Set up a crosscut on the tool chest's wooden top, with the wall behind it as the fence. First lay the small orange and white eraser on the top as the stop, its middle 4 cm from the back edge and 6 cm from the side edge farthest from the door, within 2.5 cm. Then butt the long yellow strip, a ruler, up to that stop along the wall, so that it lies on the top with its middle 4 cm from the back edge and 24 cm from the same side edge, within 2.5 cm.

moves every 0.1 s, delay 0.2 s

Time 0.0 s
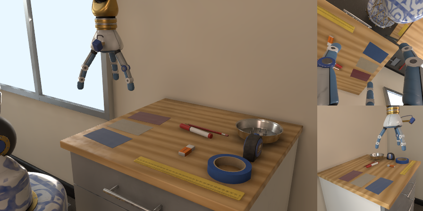C518 R463550461500600499419500558142t500418647i571541647m429541647e412480398

hold
R507504499500503500500t500506500i495497500m505497500
R518511497500509500500t500512500i490494500m510494500
R529517496500514500500t500511500i490494500m510494500
R536521495500516500500t500509499i491495499m509495499
R539523494500518499500t500506500i491495500m509495500
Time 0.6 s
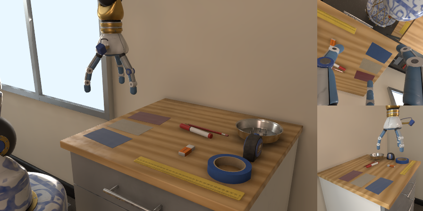C518 R468553460499600499424500565130t500427647i563536647m437536647e414480399

R539524494500518499500t500505500i490495500m510495500
R540523494501518499500t500506500i490494500m510494500
R540523494501519499500t500507500i490494500m510494500
R540524494500519499500t500508500i490494500m510494500
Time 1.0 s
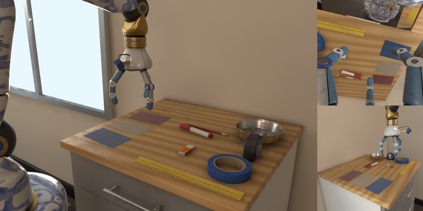C518 R485563458499600499444500583107t500435647i552530647m448530647e423482406

R540524494500518499500t500508500i490494500m510494500
R540523495500518499500t500508500i490494500m510494500
R539523494500518499500t500508500i490494500m510494500
R536521495501517499500t500508500i495497500m505497500
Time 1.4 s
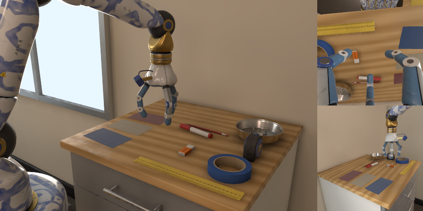C518 R502574455499600499469500595082t500445647i540523647m460523647e434486414

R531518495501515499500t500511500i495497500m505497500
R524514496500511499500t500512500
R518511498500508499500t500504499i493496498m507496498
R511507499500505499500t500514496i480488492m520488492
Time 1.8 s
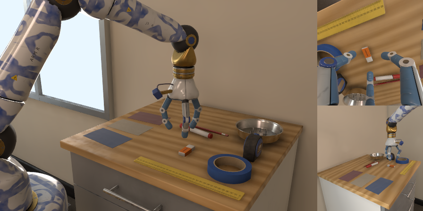C518 R517582453499600500493500600063t500457647i533519647m467519647e446493420

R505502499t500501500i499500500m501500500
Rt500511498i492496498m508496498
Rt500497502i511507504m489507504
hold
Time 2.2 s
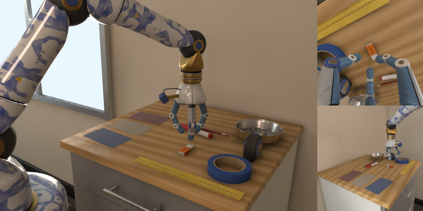C518 R521585452499600500499500600041t500466645i522513644m478513644e450496422

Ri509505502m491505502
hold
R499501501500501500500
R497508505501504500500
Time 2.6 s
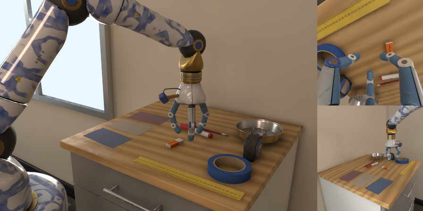C518 R521585452500600500499500600054t500464647i530518647m470518647e450496422

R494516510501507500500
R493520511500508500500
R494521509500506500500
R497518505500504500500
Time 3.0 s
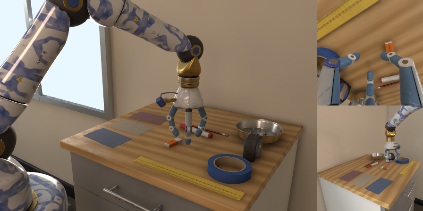C518 R519590455500600500506500600056t500464647i531518647m469518647e450496423

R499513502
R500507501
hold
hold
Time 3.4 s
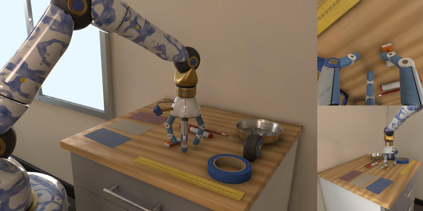C518 R518597457500600500511500599056t500464647i531518647m469518647e451498426

hold
R497491503
R495483506
R492484510500505500500
R490491513500510500500
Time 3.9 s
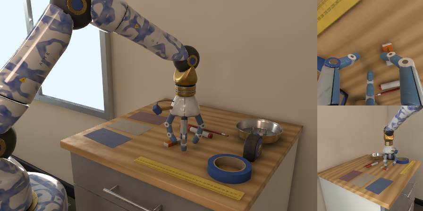C518 R517594458500600500511500599056t500464647i531518646m469518647e451498426

R489498515500512500500
R490502513500512500500
R492507510500508500500
R494511508500504500500
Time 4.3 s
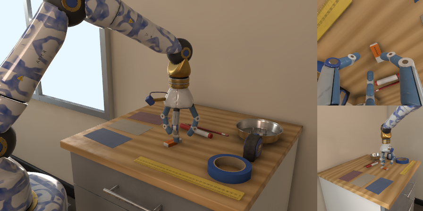C518 R513591464500600500525500597056t500464647i531518646m469518647e447497427

R497512504
R499511501
R500506500
hold
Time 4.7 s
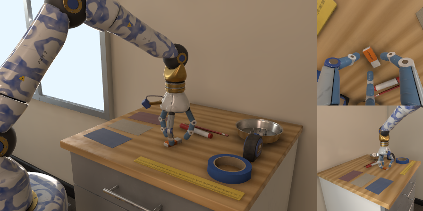C518 R511596466500600500531500595056t500464647i531518646m469518647e447498430

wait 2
R500502500
R500505500
R500506500
R500505500
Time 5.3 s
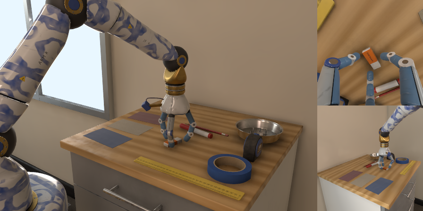C518 R511597466500600500531500595056t500464647i531518646m469518647e447498430

R500505500
R500500500
hold
hold
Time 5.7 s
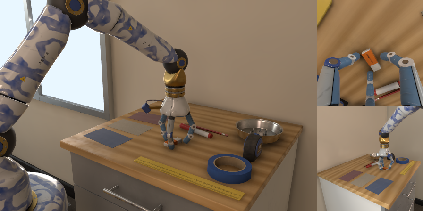C518 R511599466500600500531500595056t500464646i531518646m469518647e448499431

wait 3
Rt500506500i496497500m505497500
Rt500511500i491494500m509494500
R501501500t500512500i490494500m510494500
Rt500505500i490494500m509495500
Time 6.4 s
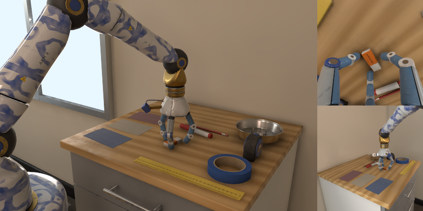C518 R511599466500600500531500595054t500465647i531518646m469518647e447499430

Rt500505500i496498500m505498500
R500501500t500502500m501499500
Rt500504498i496498498m504498498
Rt500504498i495497497m505497497
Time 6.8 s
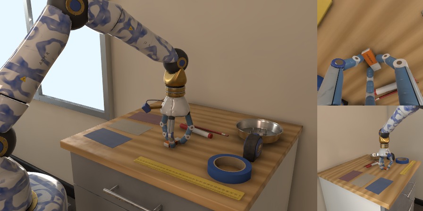C518 R511598466500600500531500595033t500475647i521512647m479512647e448499431

Rt500505499i494496498m506497498
hold
Rm504500499
hold
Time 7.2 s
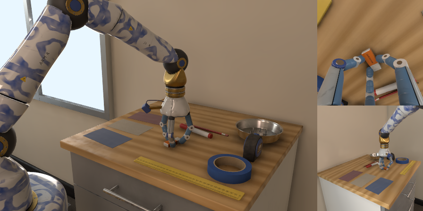C518 R511599466500600500531500595028t500478646i520512646m481510645e448499431

R500499500500501500500
R500489500500505500500t500502499
R500479501500509500500
R499476504500513500500
R499480507500516500500
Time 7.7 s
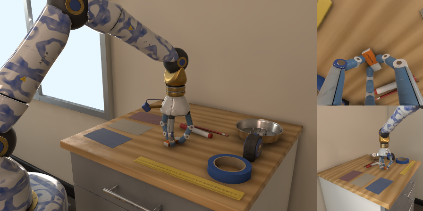C518 R511597466500600500534500594028t500479646i521512647m482510646e447498430

R500486507500517501500
R500491506500517501500m503501500
R500493506500517500500
R499492508500517500500i494497498m503498499
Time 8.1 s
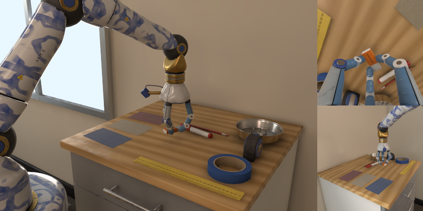C518 R511588469500600500554500584028t500479646i521512647m482510645e445497431

R499493508500516500500
R500494507500515500500
R499494506501512500500m504500499
R499495505501509500500t500503499
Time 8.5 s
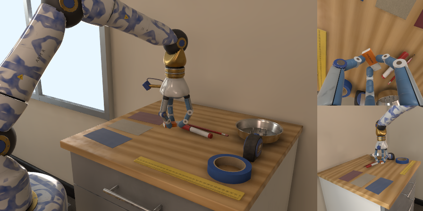C518 R511585472500600500574500568028t500479646i520512647m482509646e444498433

R500497502500506500500i495496498
hold
hold
R497500514502504500500
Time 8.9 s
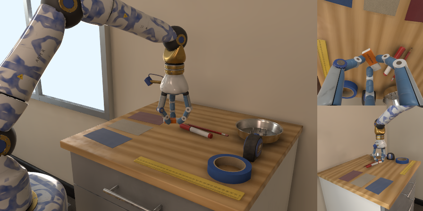C518 R511583474500600500583500556027t500479646i520512647m482509646e443498434

R493500529504508499500
R490500540505511498500
R489498545506513498500
R489498549506514498500
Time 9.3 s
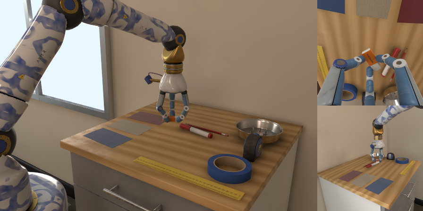C518 R509583480500600502586498551027t500479646i521512647m482509646e443499436

R489499550507515498500
R489500549507515498500
R489499549507514499500
R489499549507514498500
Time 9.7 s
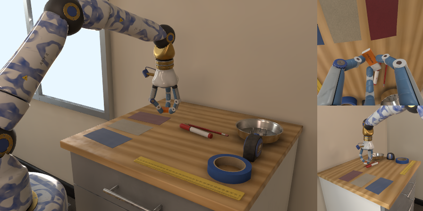C518 R505583501505599510595492531027t500479646i521512647m482509646e440503443

R489499548507515498500
R490499543508515498500
R491500538508514498500
R491502537506512498500m504501499
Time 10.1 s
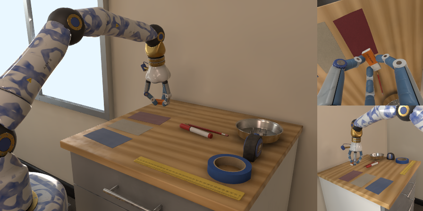C518 R499583525511598518599488505027t500479646i521512647m482509646e437513454

R491507538504508498500
R492515537503504499500
R492522533m503499499
R494525525
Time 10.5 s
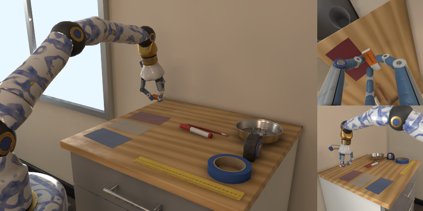C518 R496584539516596523598486489027t500479646i521512647m482510646e437520460

R497523516
R499517508
R501512503
hold
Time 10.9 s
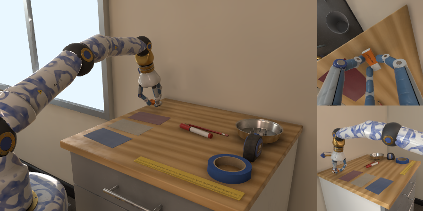C518 R493594551517596523598485488027t500479646i521512647m482509646e440535466

hold
hold
R500500500
Rt500502499i496498498
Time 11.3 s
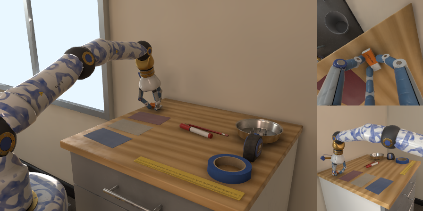C518 R494597551517596524598486488027t500479646i521512647m482509646e440536467

R500499501500499500500t500501500i499499500m501500500
R501498501500498500500t500499500i501500500m499500500
R501498501501499499500t500498500i501500500m499501500
R501499501503500498500t500498500i501501500m498501500
R502499503505500496500t500497500i502501500m497502500
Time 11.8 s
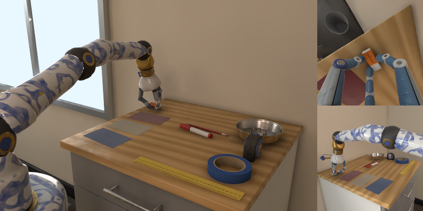C518 R494597552517596524598485490029t500479646i522512647m482509646e441537467

R504498507507500495500
R507499511510500494500t500498500i500500499m498502500
R510499515511500492500t500498500m498502500
R512498519511500492500
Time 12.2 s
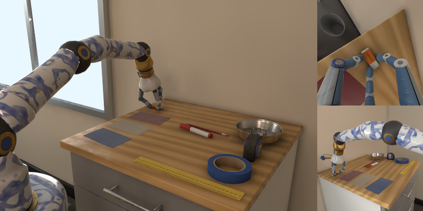C518 R495597554521593531598481489034t500476646i524513647m479511646e437532466

R514499522510500493500
R515500522510500493500
R515500522510500493500
R514499522510500493500
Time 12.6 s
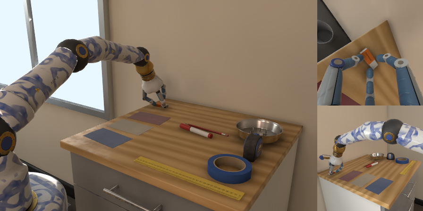C518 R500596562531584544595473485036t500474646i523513646m477513646e436532467

R513500521509500494500
R511500517508500495500
R509500513507500495500
R506499510505500497500
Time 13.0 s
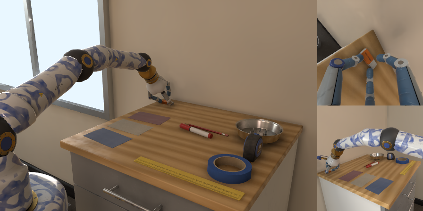C518 R507596571538574555592467481037t500474646i523513646m477513646e439540469

R504500507503500498500
hold
hold
hold
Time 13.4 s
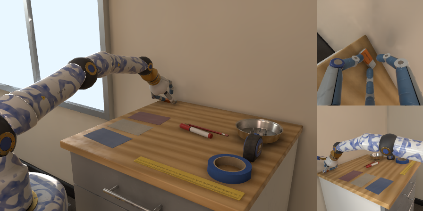C518 R510596576542568560591464478037t500474646i523513646m477513646e441545469

R495488493t500494500i506503500m494504500
R491477483t500489500i509506500m491506500
R489473470
R492477461t500495500
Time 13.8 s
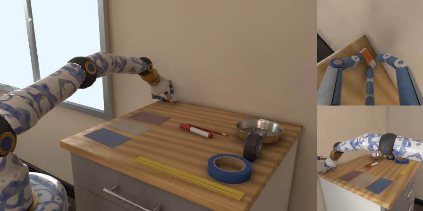C518 R510594575542568560590463478039t500472646i524513646m476513646e439541469

R496485459496500503500e490457478
R500494459492500506500
R504499456491500506500
R506499451491500505500
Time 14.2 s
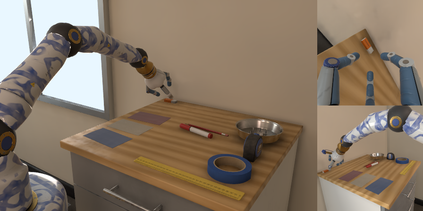C518 R505585560541569560591464479057t500463646i532519646m468518646e433518460

R505498448492500505500
R505499448492501506500
R506500448492501506500
R506500449492500505500
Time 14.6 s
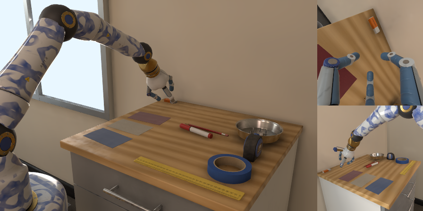C518 R507584540536578552593469483058t500463646i532519646m468519646e434506450

R506500448492500505500
R505499448492500506500
R505499448492500506500
R506500448492500505500
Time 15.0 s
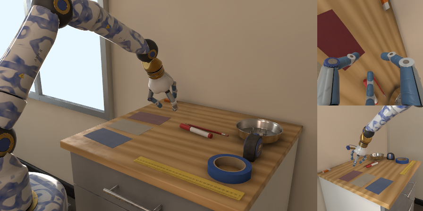C518 R508584517530585543595474486058t500463646i532519646m468519646e435498439

R506500448492501505500
R506500448492501505500
R506499448492500505500
R506499448492500506500
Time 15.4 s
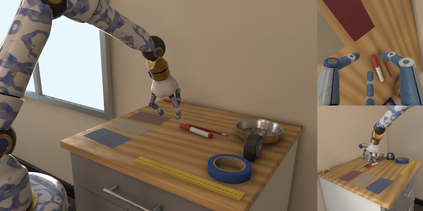C518 R510584495523591534597480488058t500463646i532519646m468519646e435492430

R506500448492500506500
R506500448492500505500
R505500448492501505500
R506499448492501505500
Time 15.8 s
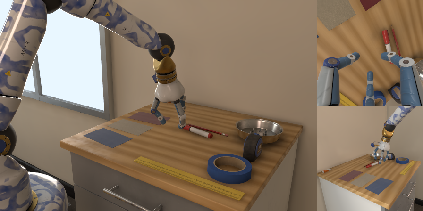C518 R511584472516596525598486490058t500463646i532519646m468519646e436489423

R506499447492500505500
R506499448492500505500
R505499449492500505500
R505500451492501505500
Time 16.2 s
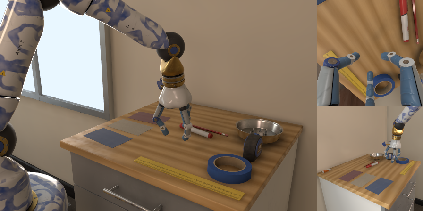C518 R513584449510598514599492491058t500463646i532519646m468519646e437488417

R505500456493501505500
R504499464494500504500
R503499473496500502500
R502500481497500502500
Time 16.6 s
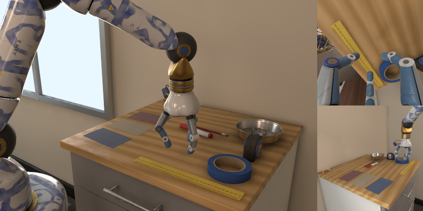C518 R514584429503600505600498492058t500463646i532519646m468519646e439488414

R501500490
hold
hold
hold
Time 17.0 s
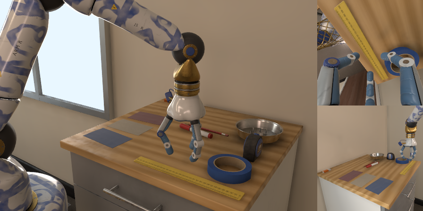C518 R515584420499600501600501492058t500463646i532519646m468519646e441488413

R500509496
R499519493500501500500
R498524493
R498524494
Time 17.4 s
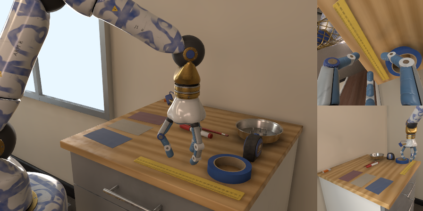C518 R515587419499600500600501492058t500463646i532519646m468519646e441488413

R499521496
R500517499
R500512500
R500507500
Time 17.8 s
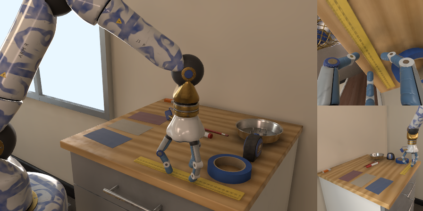C518 R514596417499600500600501491058t500463646i532519646m468519646e445490414

hold
Rm500500501
hold
Ri500500501
Rt500502501i499499501m501499501
R500503500500500500500t500508501i494496501m506496501
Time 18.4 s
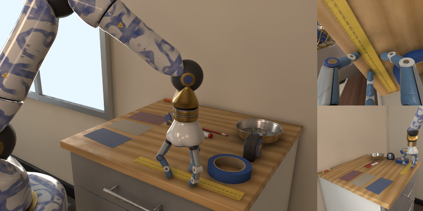C518 R514599417500600500600500491058t500463646i532519646m468518646e446491415

R500504500t500512500i490494500m510494500
Rt500514500i489493500m511494500
R501505500t500504499i496498499m503498499
Rt500506498i493496498m506497498
Rt500507497i492495497m508496497
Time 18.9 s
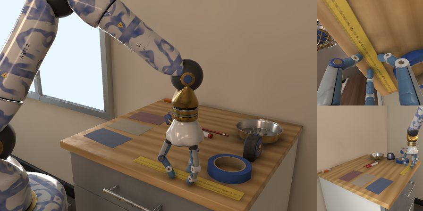C518 R514598417499600500600501491039t500473647i524514647m476514647e446491415

Rt500507498i492496498m508496498
hold
hold
hold
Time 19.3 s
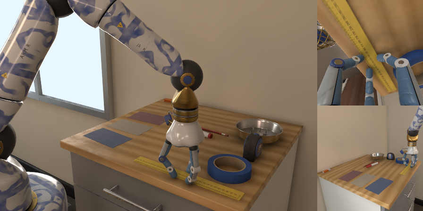C518 R514599417500600500600500491035t500475646i524513646m478510646e446491415

R500493501
R499481502
R497472507
R494471512
R493477515
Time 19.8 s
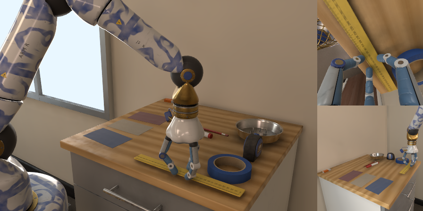C518 R514595417500600500600500491032t500477645i523514647m480509645e444490414

R494484514
R496491509
hold
hold
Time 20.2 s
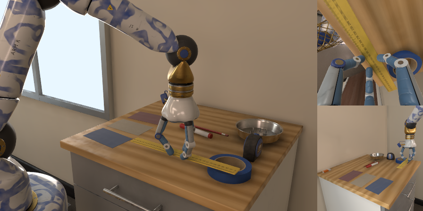C518 R512585423500600500600500491032t500477645i523514647m480509645e438487413

hold
R494500513
R487500528
R482500539
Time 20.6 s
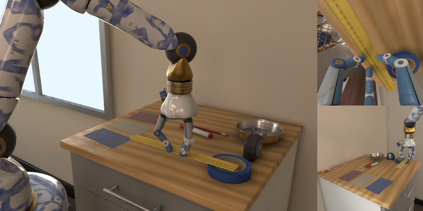C518 R511584424500600500600500491032t500477645i523514647m480509645e438487413

R480500544
R479500546
R481499548
R489499550501499500500
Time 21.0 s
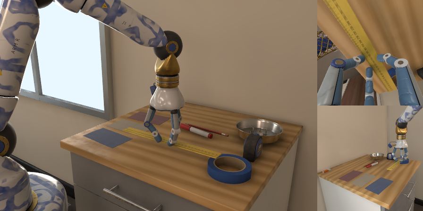C518 R503584441500600499600500491032t500477645i523514647m480509645e434487416

R497500550502499499500e502510524
R509500549506500497500
R518499547510500494500
R523499544510500493500
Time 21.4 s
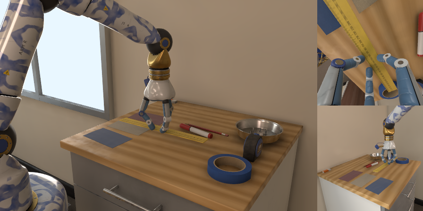C518 R500584463501600501600499492032t500477645i523514647m480509645e433489424

R525499544509500494500
R526500544509500494500
R527500544509500494500
R527499544509500494500
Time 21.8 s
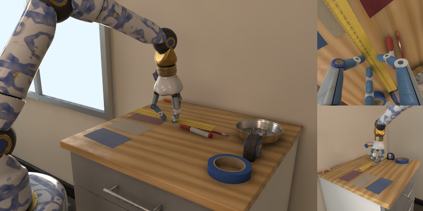C518 R510584484509599514599492491032t500477645i523514647m480509645e438495432

R526499544509500494500
R526499543509500493500
R527500543510500493500
R527502543509500494500
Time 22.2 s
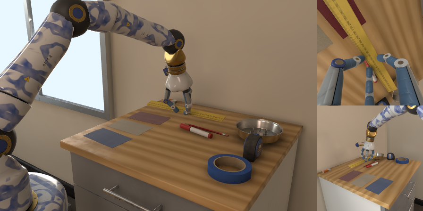C518 R521584503517595525598485489032t500477645i523514647m480509645e445504440

R526506541508500494500
R525513537
R523519532503500498500
R518523523
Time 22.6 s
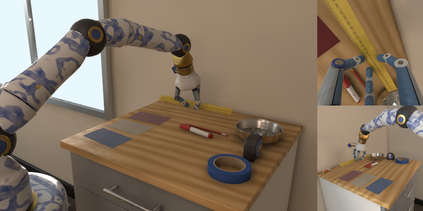C518 R532586522524591535597479487032t500477645i523514647m480509645e453517448

R512522515
R507517507
R503512502
R501505500
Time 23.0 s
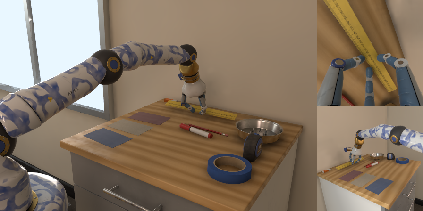C518 R538595531525590536597479487032t500478645i523514647m480509645e462537453

hold
hold
hold
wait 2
R500501500
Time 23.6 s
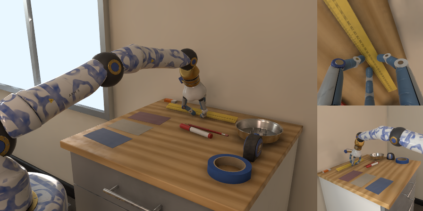C518 R539597531525590537597478487032t500478645i523514647m480509645e462539454

R500503500
R500505500
R500500500t500502500
hold
hold
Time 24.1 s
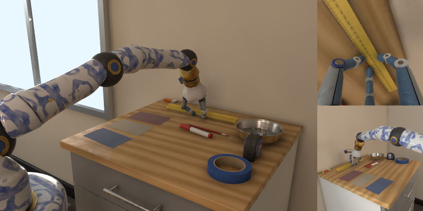C518 R539598531525589537597478487031t500478645i524514647m481509645e462539454

hold
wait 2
R500500500500499499500
Rt500499500i494496498m501502500
R501499500t500495501i499499499m497504501
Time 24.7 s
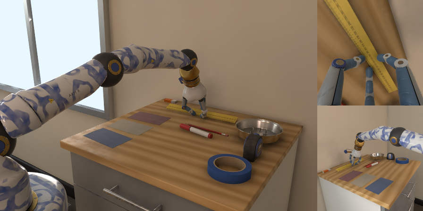C518 R539598531525590537597478487031t500478645i524514647m480509645e462539454

R501498501501500499500t500492501i502501499m494506501
R503498504503501497500t500492501m494506501
R505499508506501496500t500493501i503502500
R508500511508501495500t500497501m498501501
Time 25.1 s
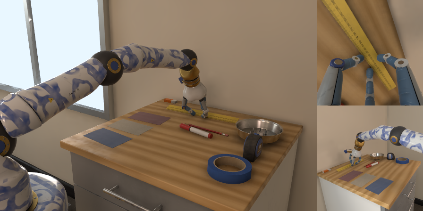C518 R539597532527589538596477487038t500473646i524514646m477513646e462538454

R510500513509502493500
R510500516509501493500
R511500517509500493500
R512501516509500494500t500499500
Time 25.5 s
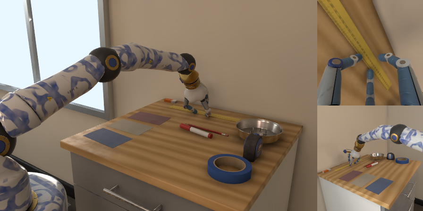C518 R543597537535581547594470482044t500470647i526515646m474515647e461535454

R511501516508500494500
R510500514506500495500
R508500511505500496500
R506500508504500497500
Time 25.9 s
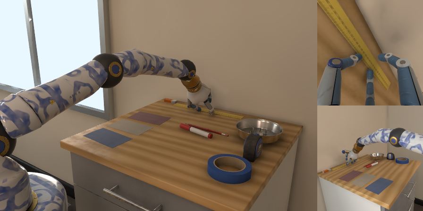C518 R548597544541572556591465479044t500470647i526515646m474515647e462539454

R504500505
R502500503501500499500
hold
hold
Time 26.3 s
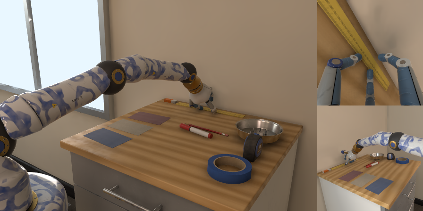C518 R550597547543568559590463477045t500469647i526515646m474515647e464544455

Rt500500501
Rt500501500
R500496500501500499500
R501493501503500498500
R503495504503500498500
R505500507502500498500
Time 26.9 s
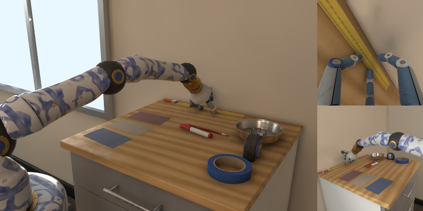C518 R550596548544567560590462477044t500470647i526515646m474515647e464544455

R504504506502500499500
R501505502
R498503501
R496502503t500499500
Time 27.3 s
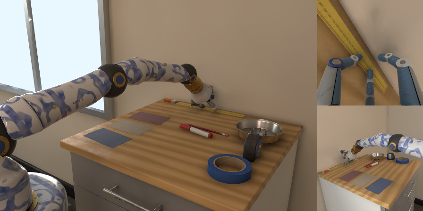C518 R552596550545564562589461475044t500470647i526515646m474515647e465547455

R494501504
R494501504
R495501504t500497501
R496501503t500497501
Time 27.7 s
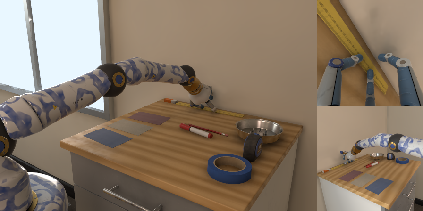C518 R550596551545563563589461475043t500472646i526515646m474516647e464546455

Rt500496501
hold
hold
R495490494t500493501i502501500m497501500
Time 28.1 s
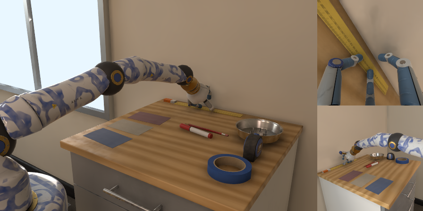C518 R549596552545563563589461475043t500472646i526515646m474515647e463545456

R487478488499500500500t500486501i507504500m493504500
R477470487497500502500t500484500i512507500m488507500
R471471489495500504500t500485499i515508500m485509499
R465472491493500505500t500486499i516509500m484509499
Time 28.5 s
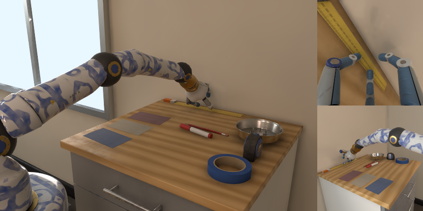C518 R546592550545564563589461475051t500464647i528516646m472516647e460536454

R460471492492499505500t500485500i516509500m484509500
R458471493492499505500t500484500i516509500m484509500
R460473493492500506500t500483500i516509500m484509500
R465476494492500506500t500484500i516509500m484509500
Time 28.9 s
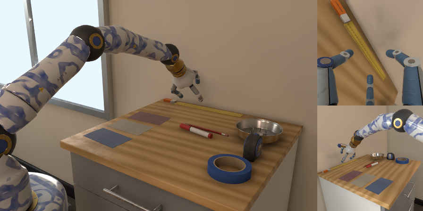C518 R531579546541571557591464479092t500445646i546527647m454527647e449519453

R470480495493500505500t500486501i515509500m485509500
R477485496495500503500t500492501
R483489497496500502500t500493500
R492494498t500497499
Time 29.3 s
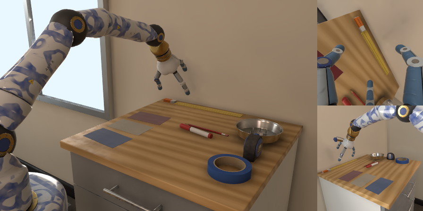C518 R515570543535579550594469483137t500424647i567538647m433538647e439510451

R498497500
R500499500
hold
hold
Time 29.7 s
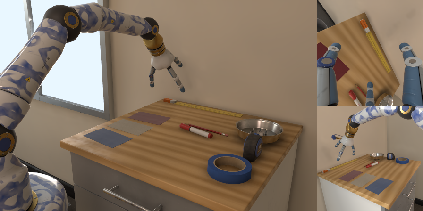C518 R511567542534581547594470484142t500418647i571541647m429541647e436508451

hold
hold
hold
hold
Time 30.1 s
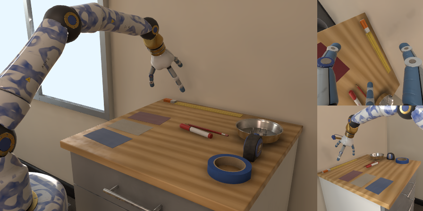C518 R511567542534581547594470484142t500418646i571541647m429541647e436508451

hold
hold
hold
hold
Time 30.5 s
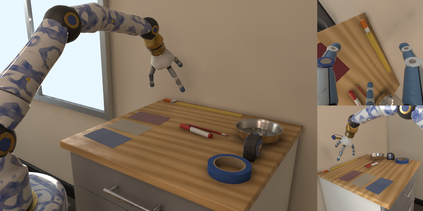C518 R511567542534581547594470484142t500418646i571541647m429541647e436508451

done
